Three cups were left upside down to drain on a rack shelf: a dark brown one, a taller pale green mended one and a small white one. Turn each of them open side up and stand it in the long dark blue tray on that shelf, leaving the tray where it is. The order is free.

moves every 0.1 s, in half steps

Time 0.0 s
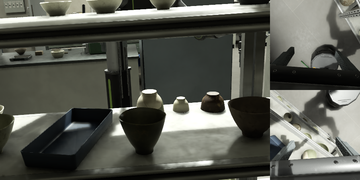C517 R477552576500600500568500574110e425453604 L644598660500600500432500426110e596556714

R496496505 L499498503
R496500505 L499502503
R498506505e513500499 L499508503e503504496
R498514505e512512500 L499518503e503516496
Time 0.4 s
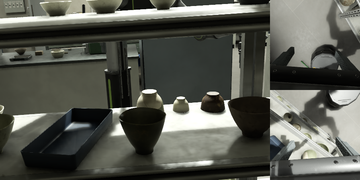C517 R477554576500600500568500574110e425453604 L644600660500600500432500426110e596556714

R498524505e509522500 L499526503e503524496
R496532505e509530500 L499532503e503530496
R496540505e515532499 L499540503e501536497
R497548504e523530496 L499548503e501538497
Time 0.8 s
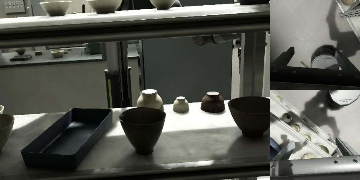C517 R477563576500600500568500574110e425461604 L644608660500600500432500426110e596564714

R498548505e523530496 L500550504e501540497
R498544505e517534498 L500548504e501540497
R498538505e511536499 L499542503e503538496
R496536505e507538501 L497538504e503538496
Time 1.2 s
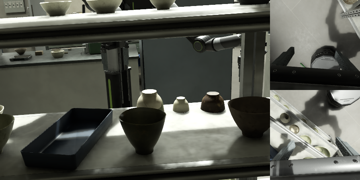C517 R477573576500600500568500574110e427470604 L644619660500600500432500426110e596574714

R496538505e509536500 L499538503e503536496
R496540505e513534499 L499542503e503536496
R497538504e513534499 L499538503e503536496
R498538505e512534500 L499538503e503538496
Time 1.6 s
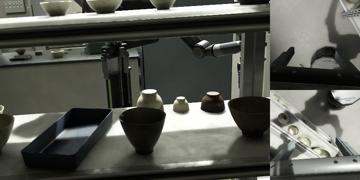C517 R477582576500600500568500574110e427479604 L644628660500600500432500426110e596583714

R498536505e509536500 L499538503e503538496
R497536504e509536500 L499540503e503538496
R497540504e511536499 L499542503e503538496
R496542505e511536499 L499542503e503538496
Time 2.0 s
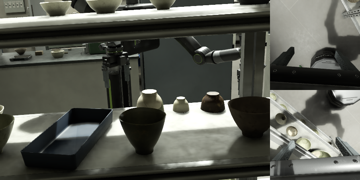C517 R477592576500600500568500574110e427488604 L644637660500600500432500426110e596592714

R497536504e509536500 L499538503e503536496
R498538505e511534499 L499540503e503538496
R498540505e511536499 L499540503e503538496
R497540504e511538499 L499542503e503538496
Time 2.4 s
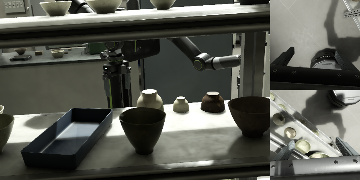C517 R477601576500600500568500574110e427497604 L644646660500600500432500426110e596602714

R497538504e509538500 L499542503e503538496
R497538504e507538501 L499540503e503538496
R497540504e509538500 L499540503e503538496
R497540504e511538499 L499542503e503538496
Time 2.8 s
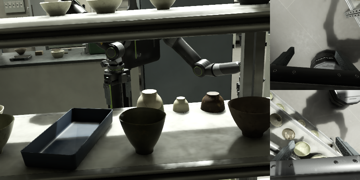C517 R477610576500600500568500574110e427507604 L644656660500600500432500426110e596611714

R497536504e506538499 L499540503e503538496
R497530504e498540501 L499532503e503536496
R498522505e496534502 L499522503e503528496
R497510506e503516501 L499512503e503514496
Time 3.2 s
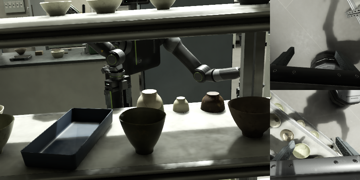C517 R477617576500600500568500574110e425517604 L644662660500600500432500426110e596620714

R496502505
hold
hold
hold
hold
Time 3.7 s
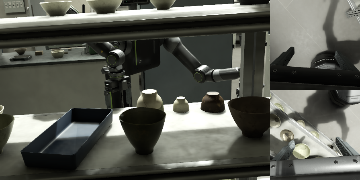C517 R477617576500600500568500574110e425517604 L644663660500600500432500426110e596620714

R503490501492502498500
R511480496484504495500
R525464487474510489500
R537452480467516482500
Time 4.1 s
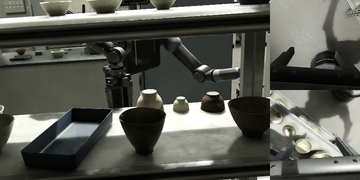C517 R480613574504599489571505571110e420520605 L644663660500600500432500426110e596620714

R543456479469520472500
R543466483473522467500e437608489
R538468474470520471500e448646476
R532462462462516480500
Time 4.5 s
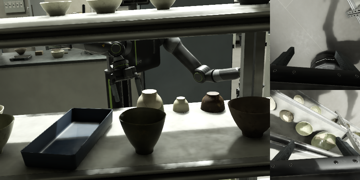C517 R490605568521591465582504558110e408541603 L644663660500600500432500426110e596620714

R528464455457514487500
R529474457458516489500
R529482461458518489500
R529484466459520488500
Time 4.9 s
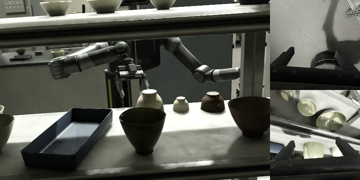C517 R497599558523573436589512545110e414577597 L644663660500600500432500426110e596620714

R529484470459524484500
R528484476460526481500
R527486478461526478500
R523488480460526476500
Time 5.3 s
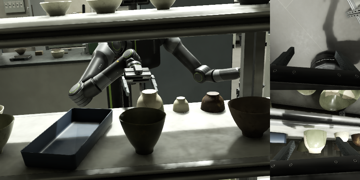C517 R504595552518548414597508524110e434610600 L644663660500600500432500426110e596620714

R516486484461524478500
R510486490463522486500
R506488494468516492500
R502492499477512496500
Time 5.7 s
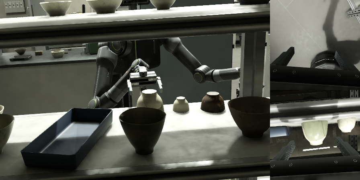C517 R507592549508521403600500508110e449630612 L644663660500600500432500426110e596621714

R499494503486506499500
R499498503494502501500
hold
R499498503
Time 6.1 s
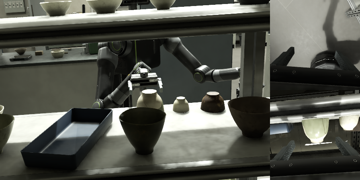C517 R507592549504516401600500505110e452633616 L644663660500600500432500426110e596621714

hold
R501498497497500499500
R501502486496500500500
R503506469493500499500
R504510450488500500500
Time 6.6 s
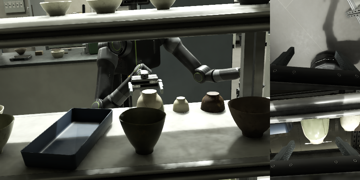C517 R507593545505512401600500505110e451633616 L644663660500600500432500426110e596621714

R504512436486500499500
R505512431486500499500
R506510435488500500500
R504506445491498500500
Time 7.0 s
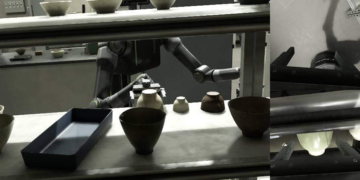C517 R508596530504503400600500504110e449630613 L644663660500600500432500426110e596620714

R502502462
R501500477497500499500 L499498503
R500498488497500499469
hold
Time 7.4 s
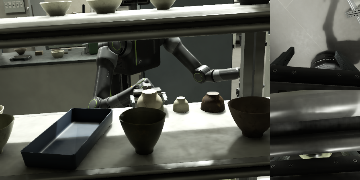C517 R509597523505500400600500505110e449629611 L644663660500600500432500426110e596621714

R499498503500500500500
hold
hold
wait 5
R498494505
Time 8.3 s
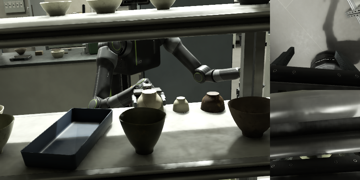C517 R509597523505500400600500505096e449629611 L644663660500600500432500426110e596620714

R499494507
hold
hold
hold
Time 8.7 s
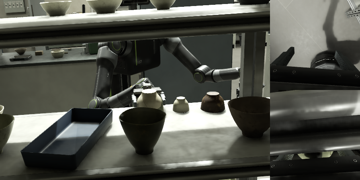C517 R509596524505500400600500505096e449629611 L644663660500600500432500426110e596620714

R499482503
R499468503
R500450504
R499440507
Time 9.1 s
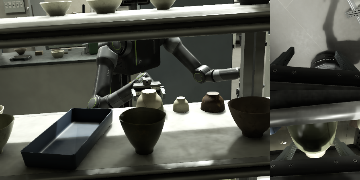C517 R509589524505500400600500505097e449626608 L644663660500600500432500426110e596620714

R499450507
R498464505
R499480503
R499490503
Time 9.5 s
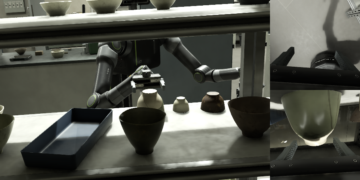C517 R509582524505500400600500505097e449622604 L644663660500600500432500426110e596620714

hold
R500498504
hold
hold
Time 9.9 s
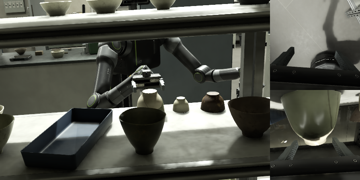C517 R509582525505500400600500505085e450622604 L644663660500600500432500426110e596620714

hold
hold
R499498503500500500531
hold
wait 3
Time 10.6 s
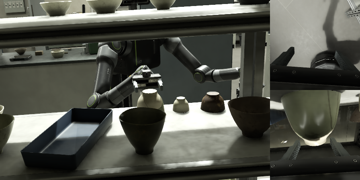C517 R509583525505500400600500505087e450622604 L644663660500600500432500426110e596620714

hold
hold
hold
R499500503
R499510503
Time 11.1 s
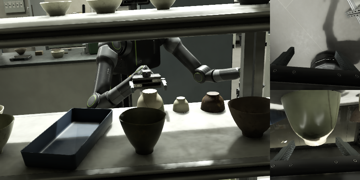C517 R509583525505500400600500505110e449622604 L644663660500600500432500426110e596620714

R502524504
R502536504
R501542502
R501544502
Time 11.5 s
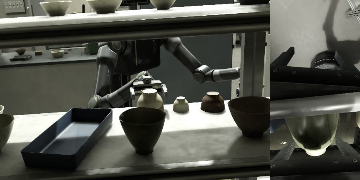C517 R509590525505500400600500505110e450626608 L644663660500600500432500426110e596620714

R502534504
R500522504
R499510503500500500469
hold
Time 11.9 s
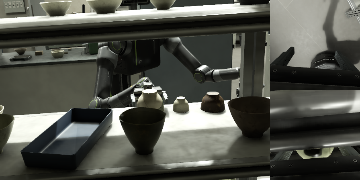C517 R509596525505500400600500505110e450629612 L644663660500600500432500426110e596620714

hold
hold
hold
hold
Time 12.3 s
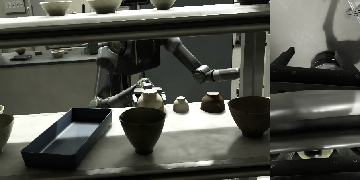C517 R509596525505500400600500505097e450629612 L644663660500600500432500426110e596620714

hold
hold
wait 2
R500482504
R498466505
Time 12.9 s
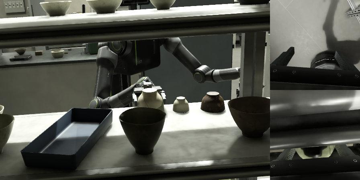C517 R509595525505500400600500505096e450629611 L644663660500600500432500426110e596620714

R499450507
R499440507
R499446507
R498458505
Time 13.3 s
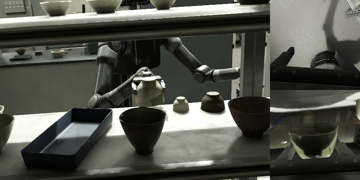C517 R509584525505500400600500505096e450624606 L644663660500600500432500426110e596620714

R500478504
R499490503
hold
hold
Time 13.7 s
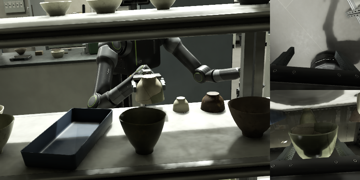C517 R509582525505500400600500505096e450622604 L644663660500600500432500426110e596621714

R500496504498500513500
R500496504497500527500
R498498505496500548500
R497498504496500568500
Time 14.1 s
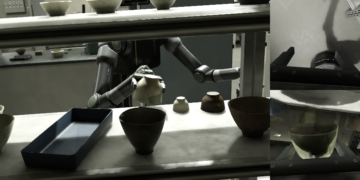C517 R509583526505500400596527505096e450623605 L644663660500600500432500426110e596621714

R497496504495502587500
R498496505494502597500
R498496505495500603500
R498496505495500603500
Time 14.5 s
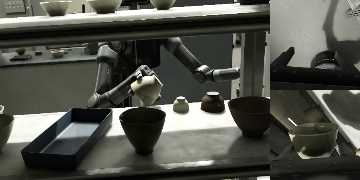C517 R509583526505500400552585502096e450623605 L644663660500600500432500426110e596621714

R497496506493500604500
R498496508493500604500
R498496508495500603500
R498496508495502603500
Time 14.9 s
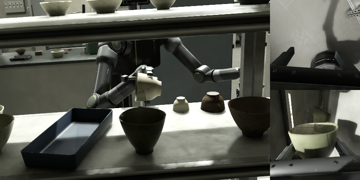C517 R508583527505500400477597499096e449623605 L644663660500600500432500426110e596621714

R498498508493502604500
R498502513493500604500
R497508515495500603500
R496512518495500603500
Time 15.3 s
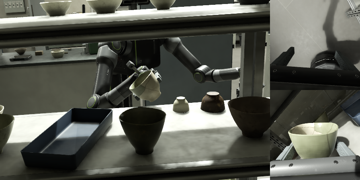C517 R508584529504500400415552496096e449624606 L644663660500600500432500426110e596620714

R497520520495500591500
R499526519496500575500
R500532512497500552500
R499530507497500531500
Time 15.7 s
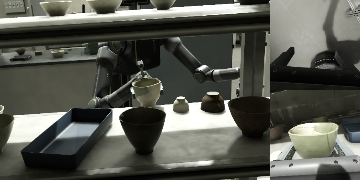C517 R508591532505500400400505495096e448629611 L644663660500600500432500426110e596620714

R498524505500500516500
R498516505
R500506504
hold
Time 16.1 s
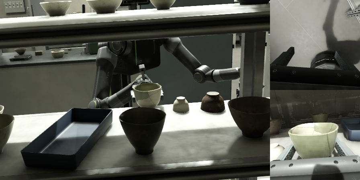C517 R508595532505500400400500495096e448631614 L644663660500600500432500426110e596620714

hold
hold
R499498503498500501500
R499500503
R499504503
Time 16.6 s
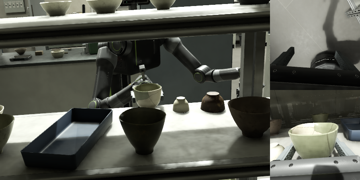C517 R508595532505500400400500495096e448631615 L644663660500600500432500426110e596620714

R499504503
R499504503
R499502503
R500502504
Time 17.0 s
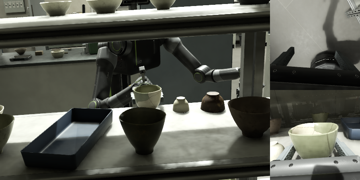C517 R508596532505499400400500495096e448632616 L644663660500600500432500426110e596620714

R500504504
R499498503
hold
hold
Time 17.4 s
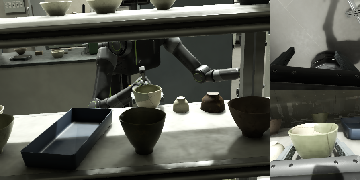C517 R508596532505500400400500495096e448632616 L644663660500600500432500426110e596620714

hold
hold
hold
R499498503500500500514
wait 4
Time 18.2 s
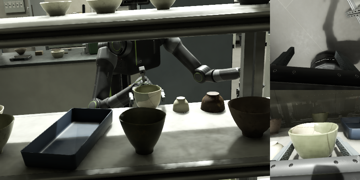C517 R507596532505500400400500495110e448632616 L644663660500600500432500426110e596620714

hold
hold
R499494503507500501500
R499490503517500502500
R498484501526500502500
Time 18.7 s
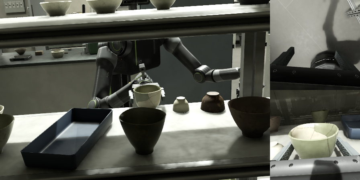C517 R507595532505509400400500495110e448630613 L644663660500600500432500426110e596620714

R501482502530500502500
R500484504528500501500
R500488504523500501475
R497490504
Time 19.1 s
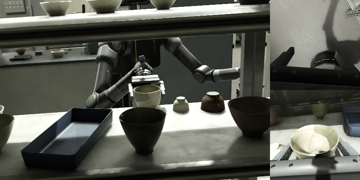C517 R508593532505527404400500495110e449621604 L644663660500600500432500426110e596620714

R499494503504500500500
hold
hold
hold
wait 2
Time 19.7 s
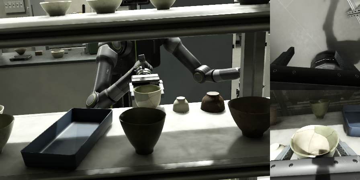C517 R507593532504528404400500495102e449620603 L644663660500600500432500426110e596620714

R494492494
R489486483
R479476466498502501500
R467466452
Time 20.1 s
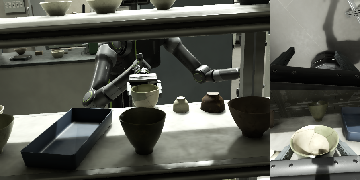C517 R504590526503528404400500496102e446616600 L644663660500600500432500426110e596620714

R456458435
R445454421499502498500
R440454412500504500500
R437456409500504500500
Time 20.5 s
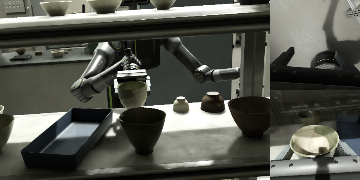C517 R492581508502529404400500498102e435600593 L644663660500600500432500426110e596621714

R432458409498504501500
R429462411498506501500
R423472414498506501500
R418482417498506501500
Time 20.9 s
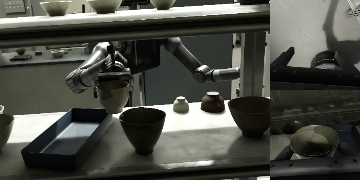C517 R476575487498528404400500502102e431588590 L644663660500600500432500426110e596621714

R412490418498508501500
R408496420500508500500
R407502421500508500500
R410504424498506501500
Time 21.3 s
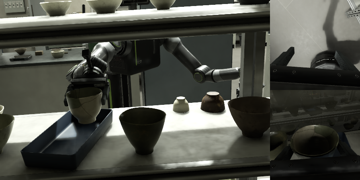C517 R456574469492528404400500508102e433582587 L644663660500600500432500426110e596621714

R421508431498504501500
R434508445498504501500
R453506464
R473504480
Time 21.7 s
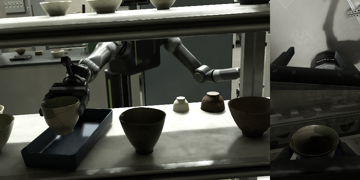C517 R442576457490528404401500510102e443574583 L644663660500600500432500426110e596621714

R490502494
R500500504500500500500
hold
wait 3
R502496508
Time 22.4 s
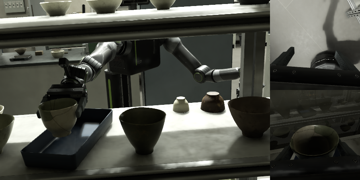C517 R442577456490528404401500510102e446572582 L644663660500600500432500426110e596621715

R501494511
R501494511
hold
hold
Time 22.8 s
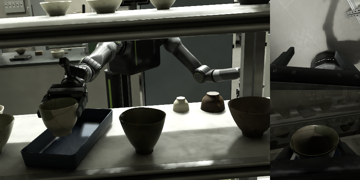C517 R442577456490528404401500510102e446572582 L644663660500600500432500426110e596621715

R499504507
R499514507
R498524505
R497532504
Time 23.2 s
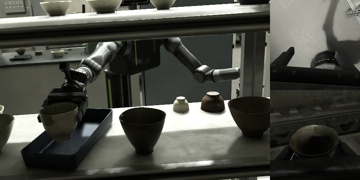C517 R442581456490528404401500510102e446574582 L644663660500600500432500426110e596621714

R500538504
R501538506
R501530506
R501520506
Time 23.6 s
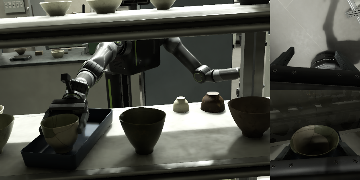C517 R442590455490528404401500510102e448576582 L644663660500600500432500426110e596621714

R501512506
R499506507500500500510
hold
hold
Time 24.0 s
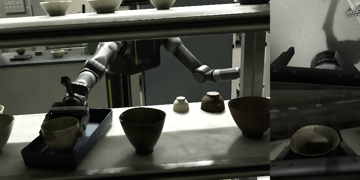C517 R442592455490528404400500510106e450575581 L644663660500600500432500426110e596621715

R500498509
hold
hold
hold
R500490516
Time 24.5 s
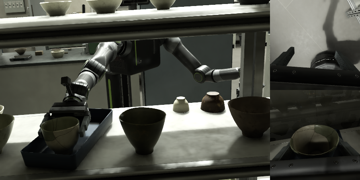C517 R442592455490528404401500510110e450575581 L644663660500600500432500426110e596621714

R501484527
R501478543
R505470554496500497500
R515464569493502495500
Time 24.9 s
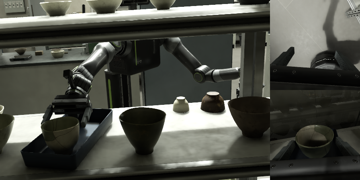C517 R443587464490526404401501511110e435583587 L644663660500600500432500426110e596621714

R525458582491504491500
R536458594487506484500
R546460605483508477500
R553468613483508468500
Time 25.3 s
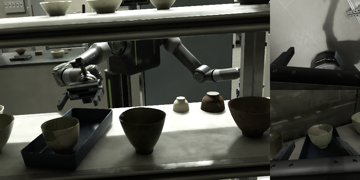C517 R452579485488518402402516515110e416581596 L644663660500600500432500426110e596620714

R558478614484506459500
R561488615487504450500
R562496614488502445474
R564500613490500440500
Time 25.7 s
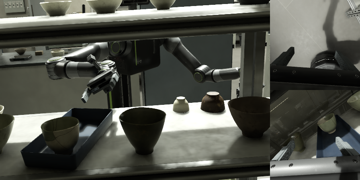C517 R466578510491512401416552514110e407574601 L644663660500600500432500426110e596620714

R564502613491500439500
R565502615494500439500
R565502615493498438500
R568502607494498435500
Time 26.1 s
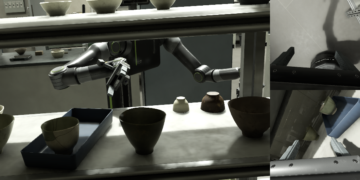C517 R480579535497509400448585509084e410586602 L644663660500600500432500426110e596620714

R570504594495500432500
R576508577495502425500
R583512555498502417500
R586514537500502409500
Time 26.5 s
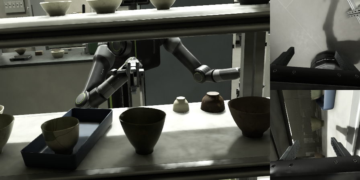C517 R497582549501508400505600508084e435620607 L644663660500600500432500426110e596620714

R588518523500502404500
R588520515502504403500
R590520515504504402500
R591524512505504401500
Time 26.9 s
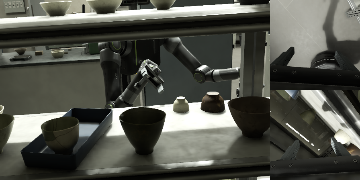C517 R517587552504508400572569508084e467637621 L644663660500600500432500426110e596620714

R591530507508504402500
R583532502511506412500
R573534496512508423500
R554530495511506441500
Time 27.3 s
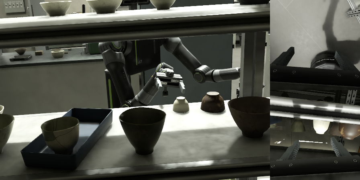C517 R534594552504513401599513506084e487639632 L644663660500600500432500426110e596620714

R535522497509504463500
R517512498506502481500
R504502500
R498498501499500498500
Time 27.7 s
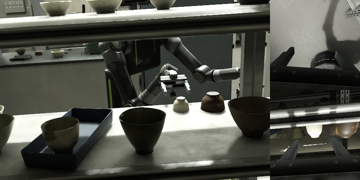C517 R538596551505516401600500505084e491639633 L644663660500600500432500426110e596621714

hold
hold
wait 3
R496498497
R495500496
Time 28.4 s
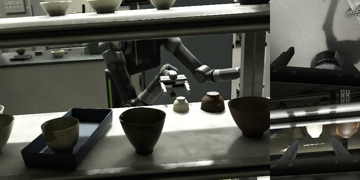C517 R538596551505515401600500505084e490639633 L644663660500600500432500426110e596621714

hold
hold
hold
R501500493497500499500
R501502481493500499500
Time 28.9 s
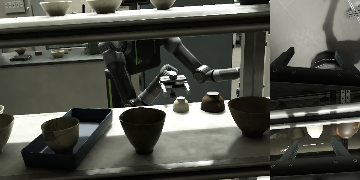C517 R538597550505514401600500505084e490639632 L644663660500600500432500426110e596620714

R500506466488500500500
R502510453486500499500
R502510444486500499500
R501508443487500501500
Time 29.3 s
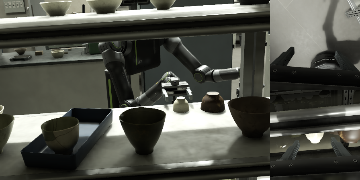C517 R538599540505505400600500505084e485638627 L644663660500600500432500426110e596621714

R501506452491500500500
R500504463496500500500
R500500475497500499500
R499498487499500498460
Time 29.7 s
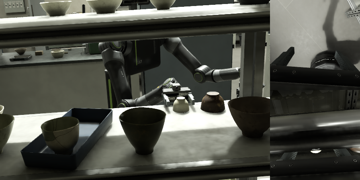C517 R539600531504500400600500504084e483635622 L644663660500600500432500426110e596621714

R500498496500500500460
R500498500500500500460
hold
hold
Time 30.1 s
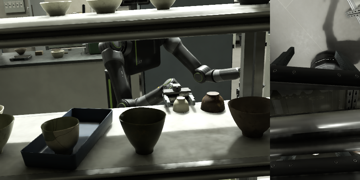C517 R539600530504500400600500504077e483635621 L644663660500600500432500426110e596621714

R499498503500500500463
hold
hold
hold
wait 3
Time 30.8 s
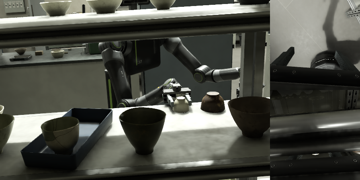C517 R539600530504500400600500504056e483635621 L644663660500600500432500426110e596621714

R497484504
R498468505
R498450505
R498442505
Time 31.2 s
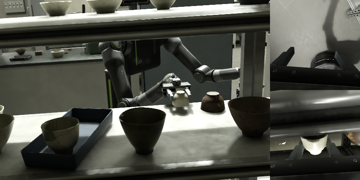C517 R539593530504500400600500504056e484633619 L644663660500600500432500426110e596621714

R499448507
R498462505
R497478504498500501500
hold
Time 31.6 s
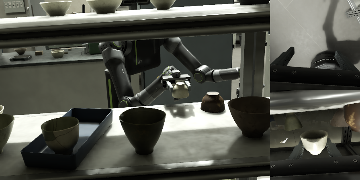C517 R539586531504500400600500504056e486630616 L644663660500600500432500426110e596621714

hold
R496498502500500512500
R492498502498498526500
R485498501496498548500
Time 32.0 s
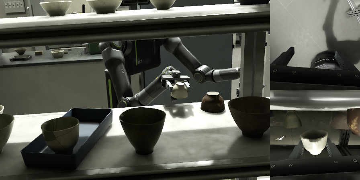C517 R538587531505500400599515505056e485630616 L644663660500600500432500426110e596621714

R478498501496500568500
R470498500495502587500
R464498501495502599500
R461498503495500603500
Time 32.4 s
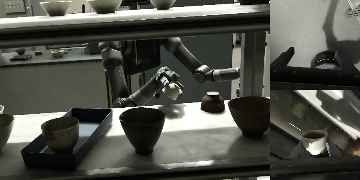C517 R531587531505500400568574503056e479631614 L644663660500600500432500426110e596621714

R461496503494500606500
R458496502494500606500
R458498502494500606500
R458498502494500606500
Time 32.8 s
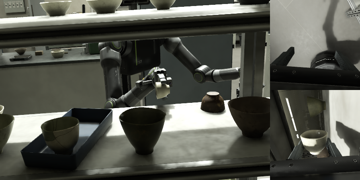C517 R522587531505500400494600500056e468631612 L644663660500600500432500426110e596621714

R458498502494502606500
R459502504494502606500
R460508506494500606500
R465514510493500604500
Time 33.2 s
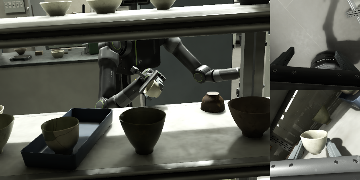C517 R513588531505500400424565496056e457630611 L644663660500600500432500426110e596620714

R468522513494500601500
R473532513496500589500
R479538512496500573500
R487538509497500549500
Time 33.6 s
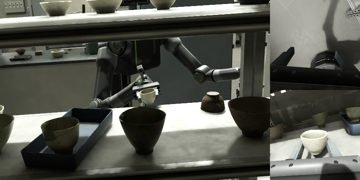C517 R508596533505500400401509495056e449632615 L644663660500600500432500426110e596620714

R492536507497500529500
R496528505498500513500
R499520503500500504500
hold
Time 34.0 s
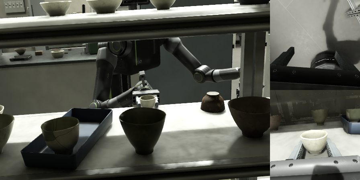C517 R507602534505500400400500495056e447635620 L644663660500600500432500426110e596620714

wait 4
R500496504
hold
hold
hold
R499500503
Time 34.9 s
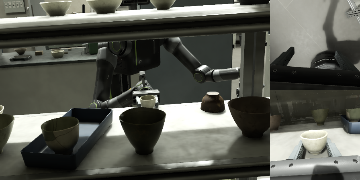C517 R508602534505500400400500495056e447635620 L644663660500600500432500426110e596620714

R499502503
R499504503
R499504503500500500518
hold
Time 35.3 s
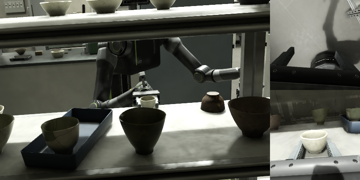C517 R508603534505500400400500495056e447635621 L644663660500600500432500426110e596620714

hold
hold
hold
R499498503
hold
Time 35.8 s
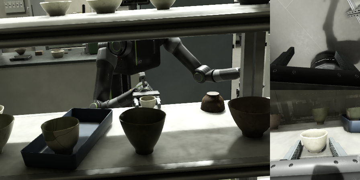C517 R508603534505500400400500495074e447635621 L644663660500600500432500426110e596620714

R498496501507500501500
R500494500516500500500
R500488500528500501500
R500486500539500501500
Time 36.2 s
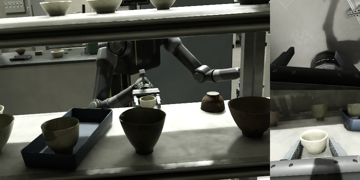C517 R508602534505512401400500495074e448632616 L644663660500600500432500426110e596620714

R500484500547500502500
R501484502545500503500
R499486503535500501500
R499492503523500501472
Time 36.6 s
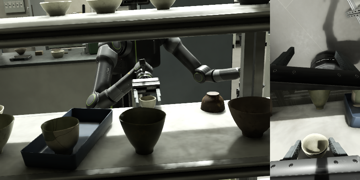C517 R508600533504542409400500495074e449619602 L644663660500600500432500426110e596620714

R499494503
R499496503503500501500
hold
hold
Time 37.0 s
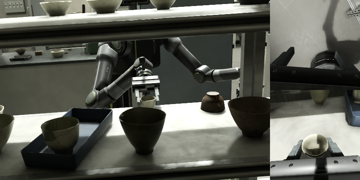C517 R508599533504547412400500495062e449617600 L644663660500600500432500426110e596620714

hold
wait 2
R495488498
R488476491
R473464476500502500500
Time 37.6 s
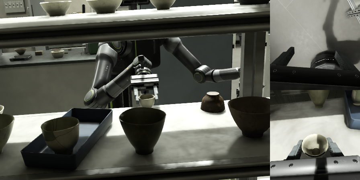C517 R506596531504547412400500495062e448614598 L644663660500600500432500426110e596620714

R458454461
R440450444500502500500
R425448429500504500500
R415454419500506500500
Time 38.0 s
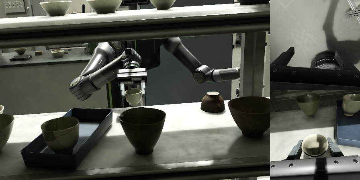C517 R492586517501547412400500498062e434597592 L644663660500600500432500426110e596621714

R412462414500506500500
R406472412497506499500
R405480413497506499500
R402492412498506501500
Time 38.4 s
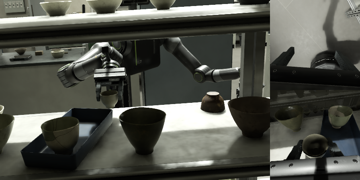C517 R471581497498547412400500503062e422581592 L644663660500600500432500426110e596620714

R403502414498506501500
R413508424500506500500
R427510437
R448510455499504503500
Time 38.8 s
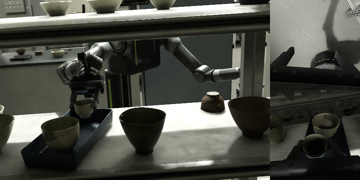C517 R453583481494547412400501507062e422578591 L644663660500600500432500426110e596620714

R469508473
R488504491
hold
hold
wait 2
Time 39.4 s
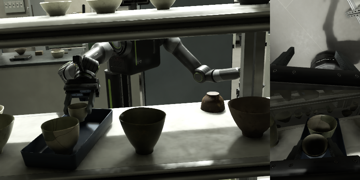C517 R451584478493547412400500508062e424578591 L644663660500600500432500426110e596620714

R500500504
hold
hold
hold
R500502504
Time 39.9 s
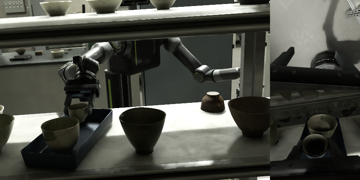C517 R451584478493547412400500508062e424579591 L644663660500600500432500426110e596620714

R499510503499500498500
R498522501
R497534499
R498540496
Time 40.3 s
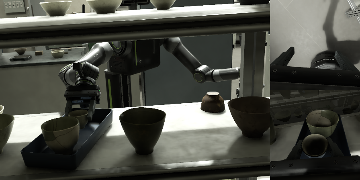C517 R451591477494546412400500507062e424581591 L644663660500600500432500426110e596620714

R498540496
R499532498
R500522500
R499512503
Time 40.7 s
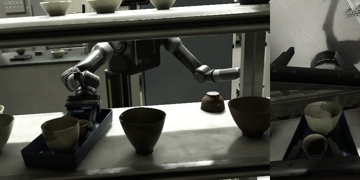C517 R451598476494547412400500507062e426585591 L644663660500600500432500426110e596620714

R499504503500500500512
hold
hold
hold
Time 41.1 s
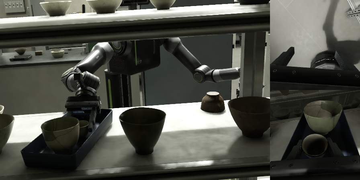C517 R450598476494547412400500507063e426586591 L644663660500600500432500426110e596620714

hold
R500498504
hold
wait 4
R497496504
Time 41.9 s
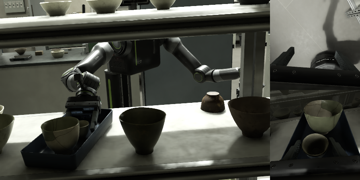C517 R451599476494547412400500507074e426586591 L644663660500600500432500426110e596620714

hold
hold
hold
R500488509
R501478515
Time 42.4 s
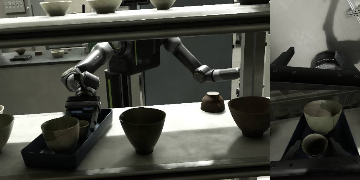C517 R451598476494547412400500507074e426585592 L644663660500600500432500426110e596620714

R500462525
R503450535498502501500
R512442551493504499500
R521440568488508495500
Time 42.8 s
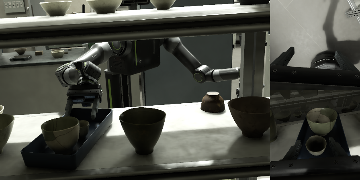C517 R452588483492545411400500509074e419579594 L644663660500600500432500426110e596620714

R533444585481514490500
R546452596473518485500
R562466601471518472500
R574476601472518456500
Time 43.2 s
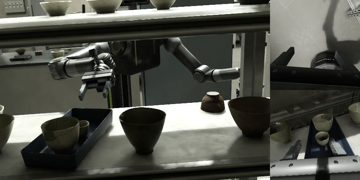C517 R462579503486530406403515519074e411574598 L644663661500600500432500426110e596620714

R587488596476516436500
R596498591477512421532
R603504587481510415500
R604506586485508410500
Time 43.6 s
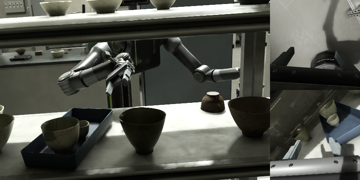C517 R482578522490520403428566521074e423595596 L644663660500600500432500426110e596620714

R609506586486508407500
R609508582488508406500
R614512570490506407500
R617514559493506408500
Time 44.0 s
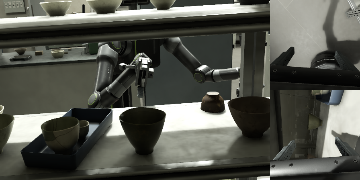C517 R506581539497516401490598516106e456622603 L644663660500600500432500426110e596620714

R623518546496508409500
R627524536499508411500
R627526528499508411500
R625526525500510409500
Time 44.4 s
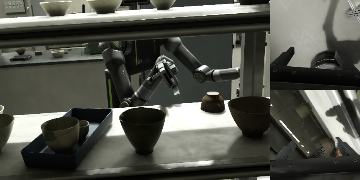C517 R534586547501514401555582513106e490633622 L644663660500600500432500426110e596621714

R622530520502510408500
R615532514503508409500
R598530508504508416500
R579526502504508425500
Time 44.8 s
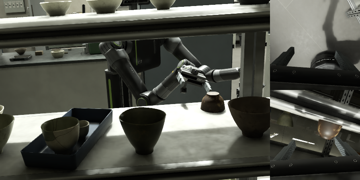C517 R559592550503515401595529508106e509630634 L644663661500600500432500426110e596621714

R554518498504506445500
R531512499503504464500
R513504499
R502500499500500496500
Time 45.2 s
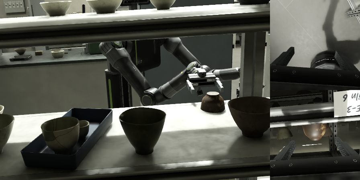C517 R568595550504515401600500504106e513627635 L644663660500600500432500426110e596621714

hold
hold
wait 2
R496500500
R495500498
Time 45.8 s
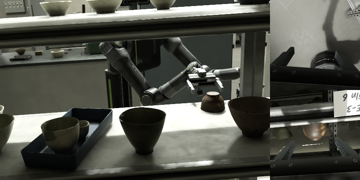C517 R568596549504515401600500504106e513627635 L644663661500600500432500426110e596621714

hold
hold
hold
R498500492497498499500
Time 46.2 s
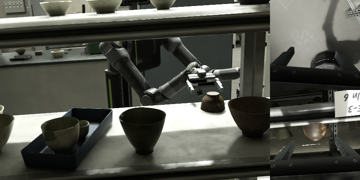C517 R568596549504515401600500504106e513628635 L644663661500600500432500426110e596621714

R499504482495498498500
R500508466490500499500
R501510452486500499500
R501510443484500500500
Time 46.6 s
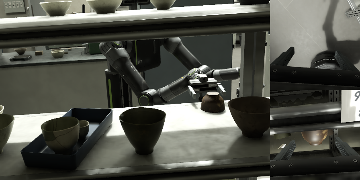C517 R568598540505506400600500505106e510627631 L644663660500600500432500426110e596621714

R501510443487500501500
R501506452491500500500
R500502463495500498500
R498500476
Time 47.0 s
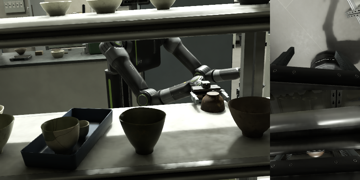C517 R569600530504500400600500504106e509624624 L644663660500600500432500426110e596621714

R499498487500500500460
R500498496
hold
R496498502
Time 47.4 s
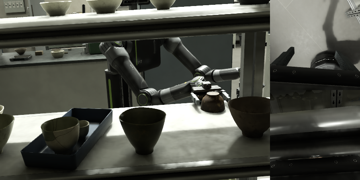C517 R569600528504500400600500504105e509623622 L644663660500600500432500426110e596621714

hold
hold
hold
hold
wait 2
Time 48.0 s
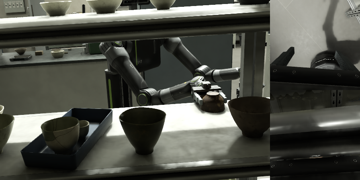C517 R569599528504500400600500504081e509623622 L644663660500600500432500426110e596621714

R499484503
R497466504
R498444505
R497434506497500499500
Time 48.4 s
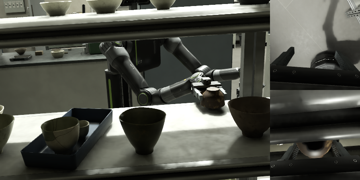C517 R569593529504501400600500504081e510621621 L644663660500600500432500426110e596621714

R498440505
R498458505
R497476504
hold
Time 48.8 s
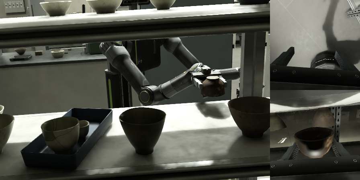C517 R569584529504500400600500504081e511618619 L644663660500600500432500426110e596621714

hold
R492498502500500512500
R483498502499500528500
R469498501497500549500
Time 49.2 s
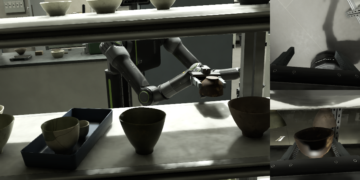C517 R567584529505500400599510505081e510619619 L644663660500600500432500426110e596621714

R454496500496500568500
R443496499495500587500
R434498500495500599500
R425498500493500604500
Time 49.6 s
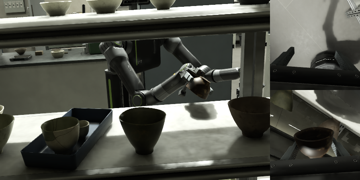C517 R556584529505500400575566504081e501624617 L644663660500600500432500426110e596621714

R422498499494500606500
R419498501494502606500
R417496502494502606500
R417498502494500606500
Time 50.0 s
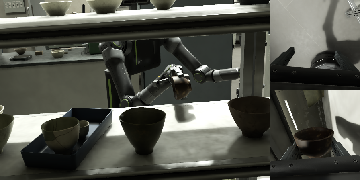C517 R538584529505500400504600500081e485628614 L644663660500600500432500426110e596621714

R417498502494500606500
R421502505494500606500
R424506507492500607500
R431514511493500604500
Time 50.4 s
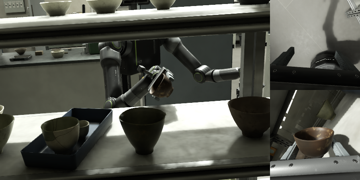C517 R521585530505500400431572496081e465629610 L644663660500600500432500426110e596621714

R438522516494502601500
R448532517494502590500
R460538515496500573500
R474538510497500549500
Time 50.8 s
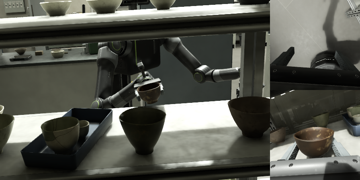C517 R509593533505500400401513495081e450631614 L644663660500600500432500426110e596620714

R486536508497500529500
R494528506
R497518504499500503500
R499508503
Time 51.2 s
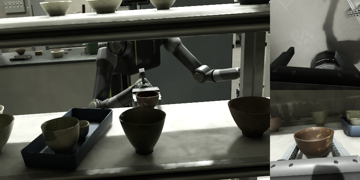C517 R507599533505500400400500495081e447633618 L644663660500600500432500426110e596620714

hold
hold
hold
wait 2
R502494504
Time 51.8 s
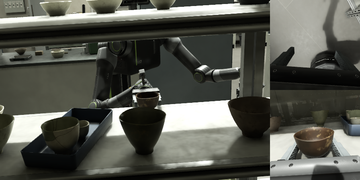C517 R507600533505500400400500495081e447634618 L644663660500600500432500426110e596620714

hold
R500496504
hold
hold
R499500503
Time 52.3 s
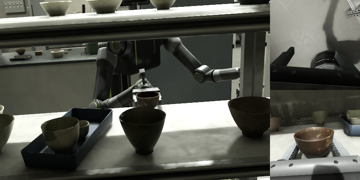C517 R508599533505500400400500495081e448634618 L644663660500600500432500426110e596620714

R499504503
R499506503
R499504503500500500518
hold
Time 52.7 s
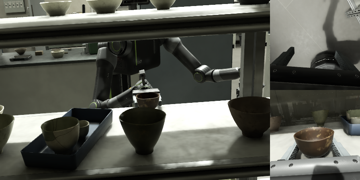C517 R508600533505500400400500495081e447634619 L644663660500600500432500426110e596620714

R499504503
hold
hold
hold
R499496503
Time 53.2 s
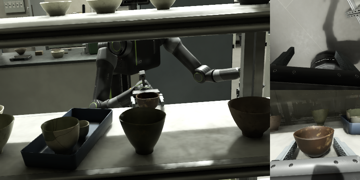C517 R508601533505500400400500495099e447634619 L644663660500600500432500426110e596620714

R499494503507500501500
R500492500516500500500
R500488500528500501500
R500484500540500503500
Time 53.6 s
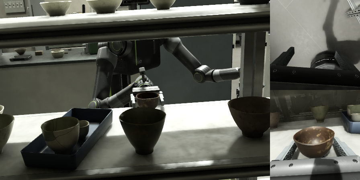C517 R508600533505512401400500495099e448631614 L644663660500600500432500426110e596620714

R501482502545500503500
R499484503545500503500
R499486503535500501500
R499490503523500501474
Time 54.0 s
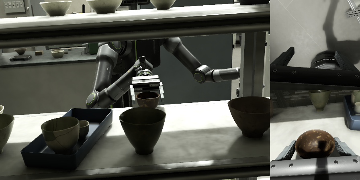C517 R508597533504542409400500495099e449617600 L644663660500600500432500426110e596620714

R499494503
hold
R500498504500500500500
hold
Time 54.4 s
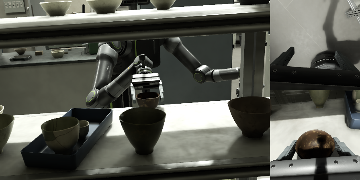C517 R508597533504546412400500495090e450615599 L644663660500600500432500426110e596620714

hold
hold
hold
R492488498
R482478492500502500500
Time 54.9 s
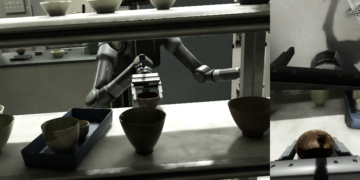C517 R507596533504547412400500495090e449614598 L644663660500600500432500426110e596621714

R464462483500506500500
R446452472500512500500
R422444458500516500500
R405444447500520500500
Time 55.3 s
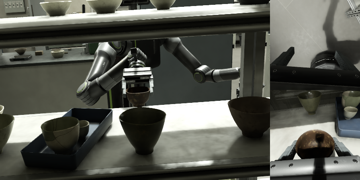C517 R496587526497547412400500503090e439601593 L644663660500600500432500426110e596621714

R395450441498524501500
R390462437498524501500
R387476434500524500500
R387488434499526498500
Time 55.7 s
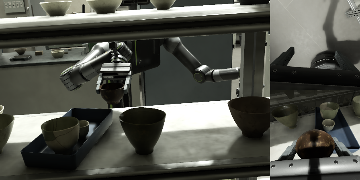C517 R472579511481547414402500521090e424583592 L644663660500600500432500426110e596620714

R398498442498524501500
R414506451498518501500
R438510466498514501500
R463508482498508501500
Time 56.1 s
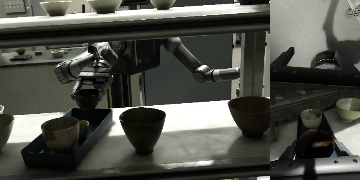C517 R453580500469547417406500535090e419577593 L644663660500600500432500426110e596620714

R484504495500504500500
hold
R500498504
hold
hold
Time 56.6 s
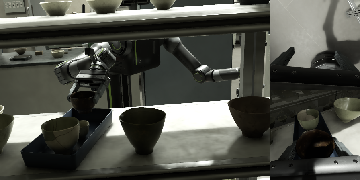C517 R451581498467547418407500537090e419578593 L644663660500600500432500426110e596620714

hold
hold
R500498504
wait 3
R498502505
R498510505
R497524504
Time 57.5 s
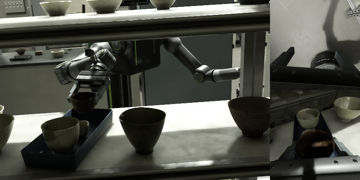C517 R451583499468547418407500537090e419578594 L644663660500600500432500426110e596620714

R499534503
R499538503
R499538503
R500532504
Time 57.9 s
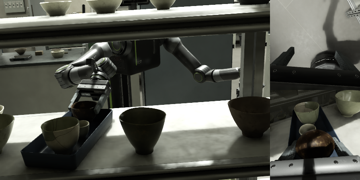C517 R451592498468547418407500537090e419583595 L644663660500600500432500426110e596620714

R498522505
R498514505
R499506503498500501510
R499500503
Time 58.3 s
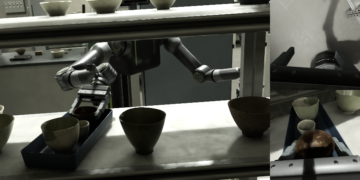C517 R451596499467546417407500537090e419586596 L644663660500600500432500426110e596620714

hold
hold
hold
hold
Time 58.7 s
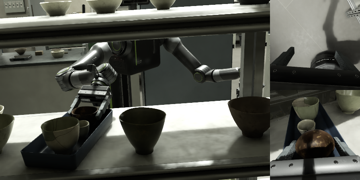C517 R451596498467546418407500537100e419586596 L644663660500600500432500426110e596620714

hold
R500496504500500500500
hold
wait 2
R500488509
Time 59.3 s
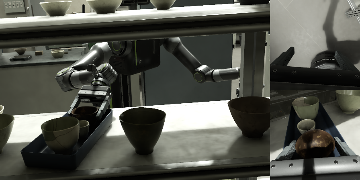C517 R451596498467546418407500537100e419586596 L644663660500600500432500426110e596620714

R505478518
R511464533498500501500
R516454550495500503500
R523442572489500504500
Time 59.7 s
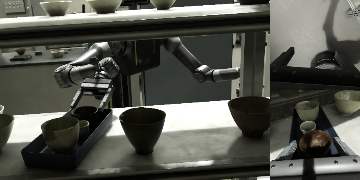C517 R454589505467544417407500537100e416581596 L644663660500600500432500426110e596620714

R532438587485500506500
R534440591481500508500
R530448584481500506500
R521462564484502504500
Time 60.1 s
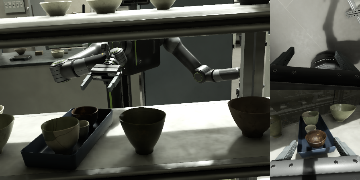C517 R461577523466531411407500536100e413576597 L644663660500600500432500426110e596620714

R511476542490502503500
R504488520
hold
hold
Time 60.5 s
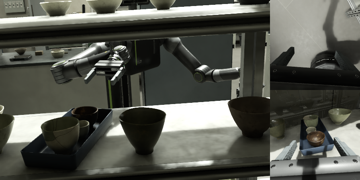C517 R463574528465527411407500537100e414578597 L644663660500600500432500426110e596620714

hold
hold
hold
hold
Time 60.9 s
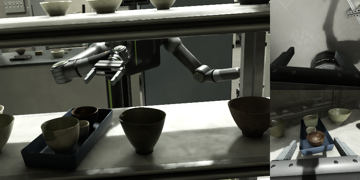C517 R463574528464527411407500537100e414578597 L644663660500600500432500426110e596620714

hold
hold
hold
hold
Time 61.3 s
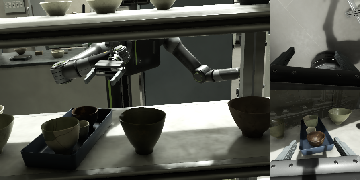C517 R463574528464527411407500537100e414578597 L644663660500600500432500426110e596620714

done
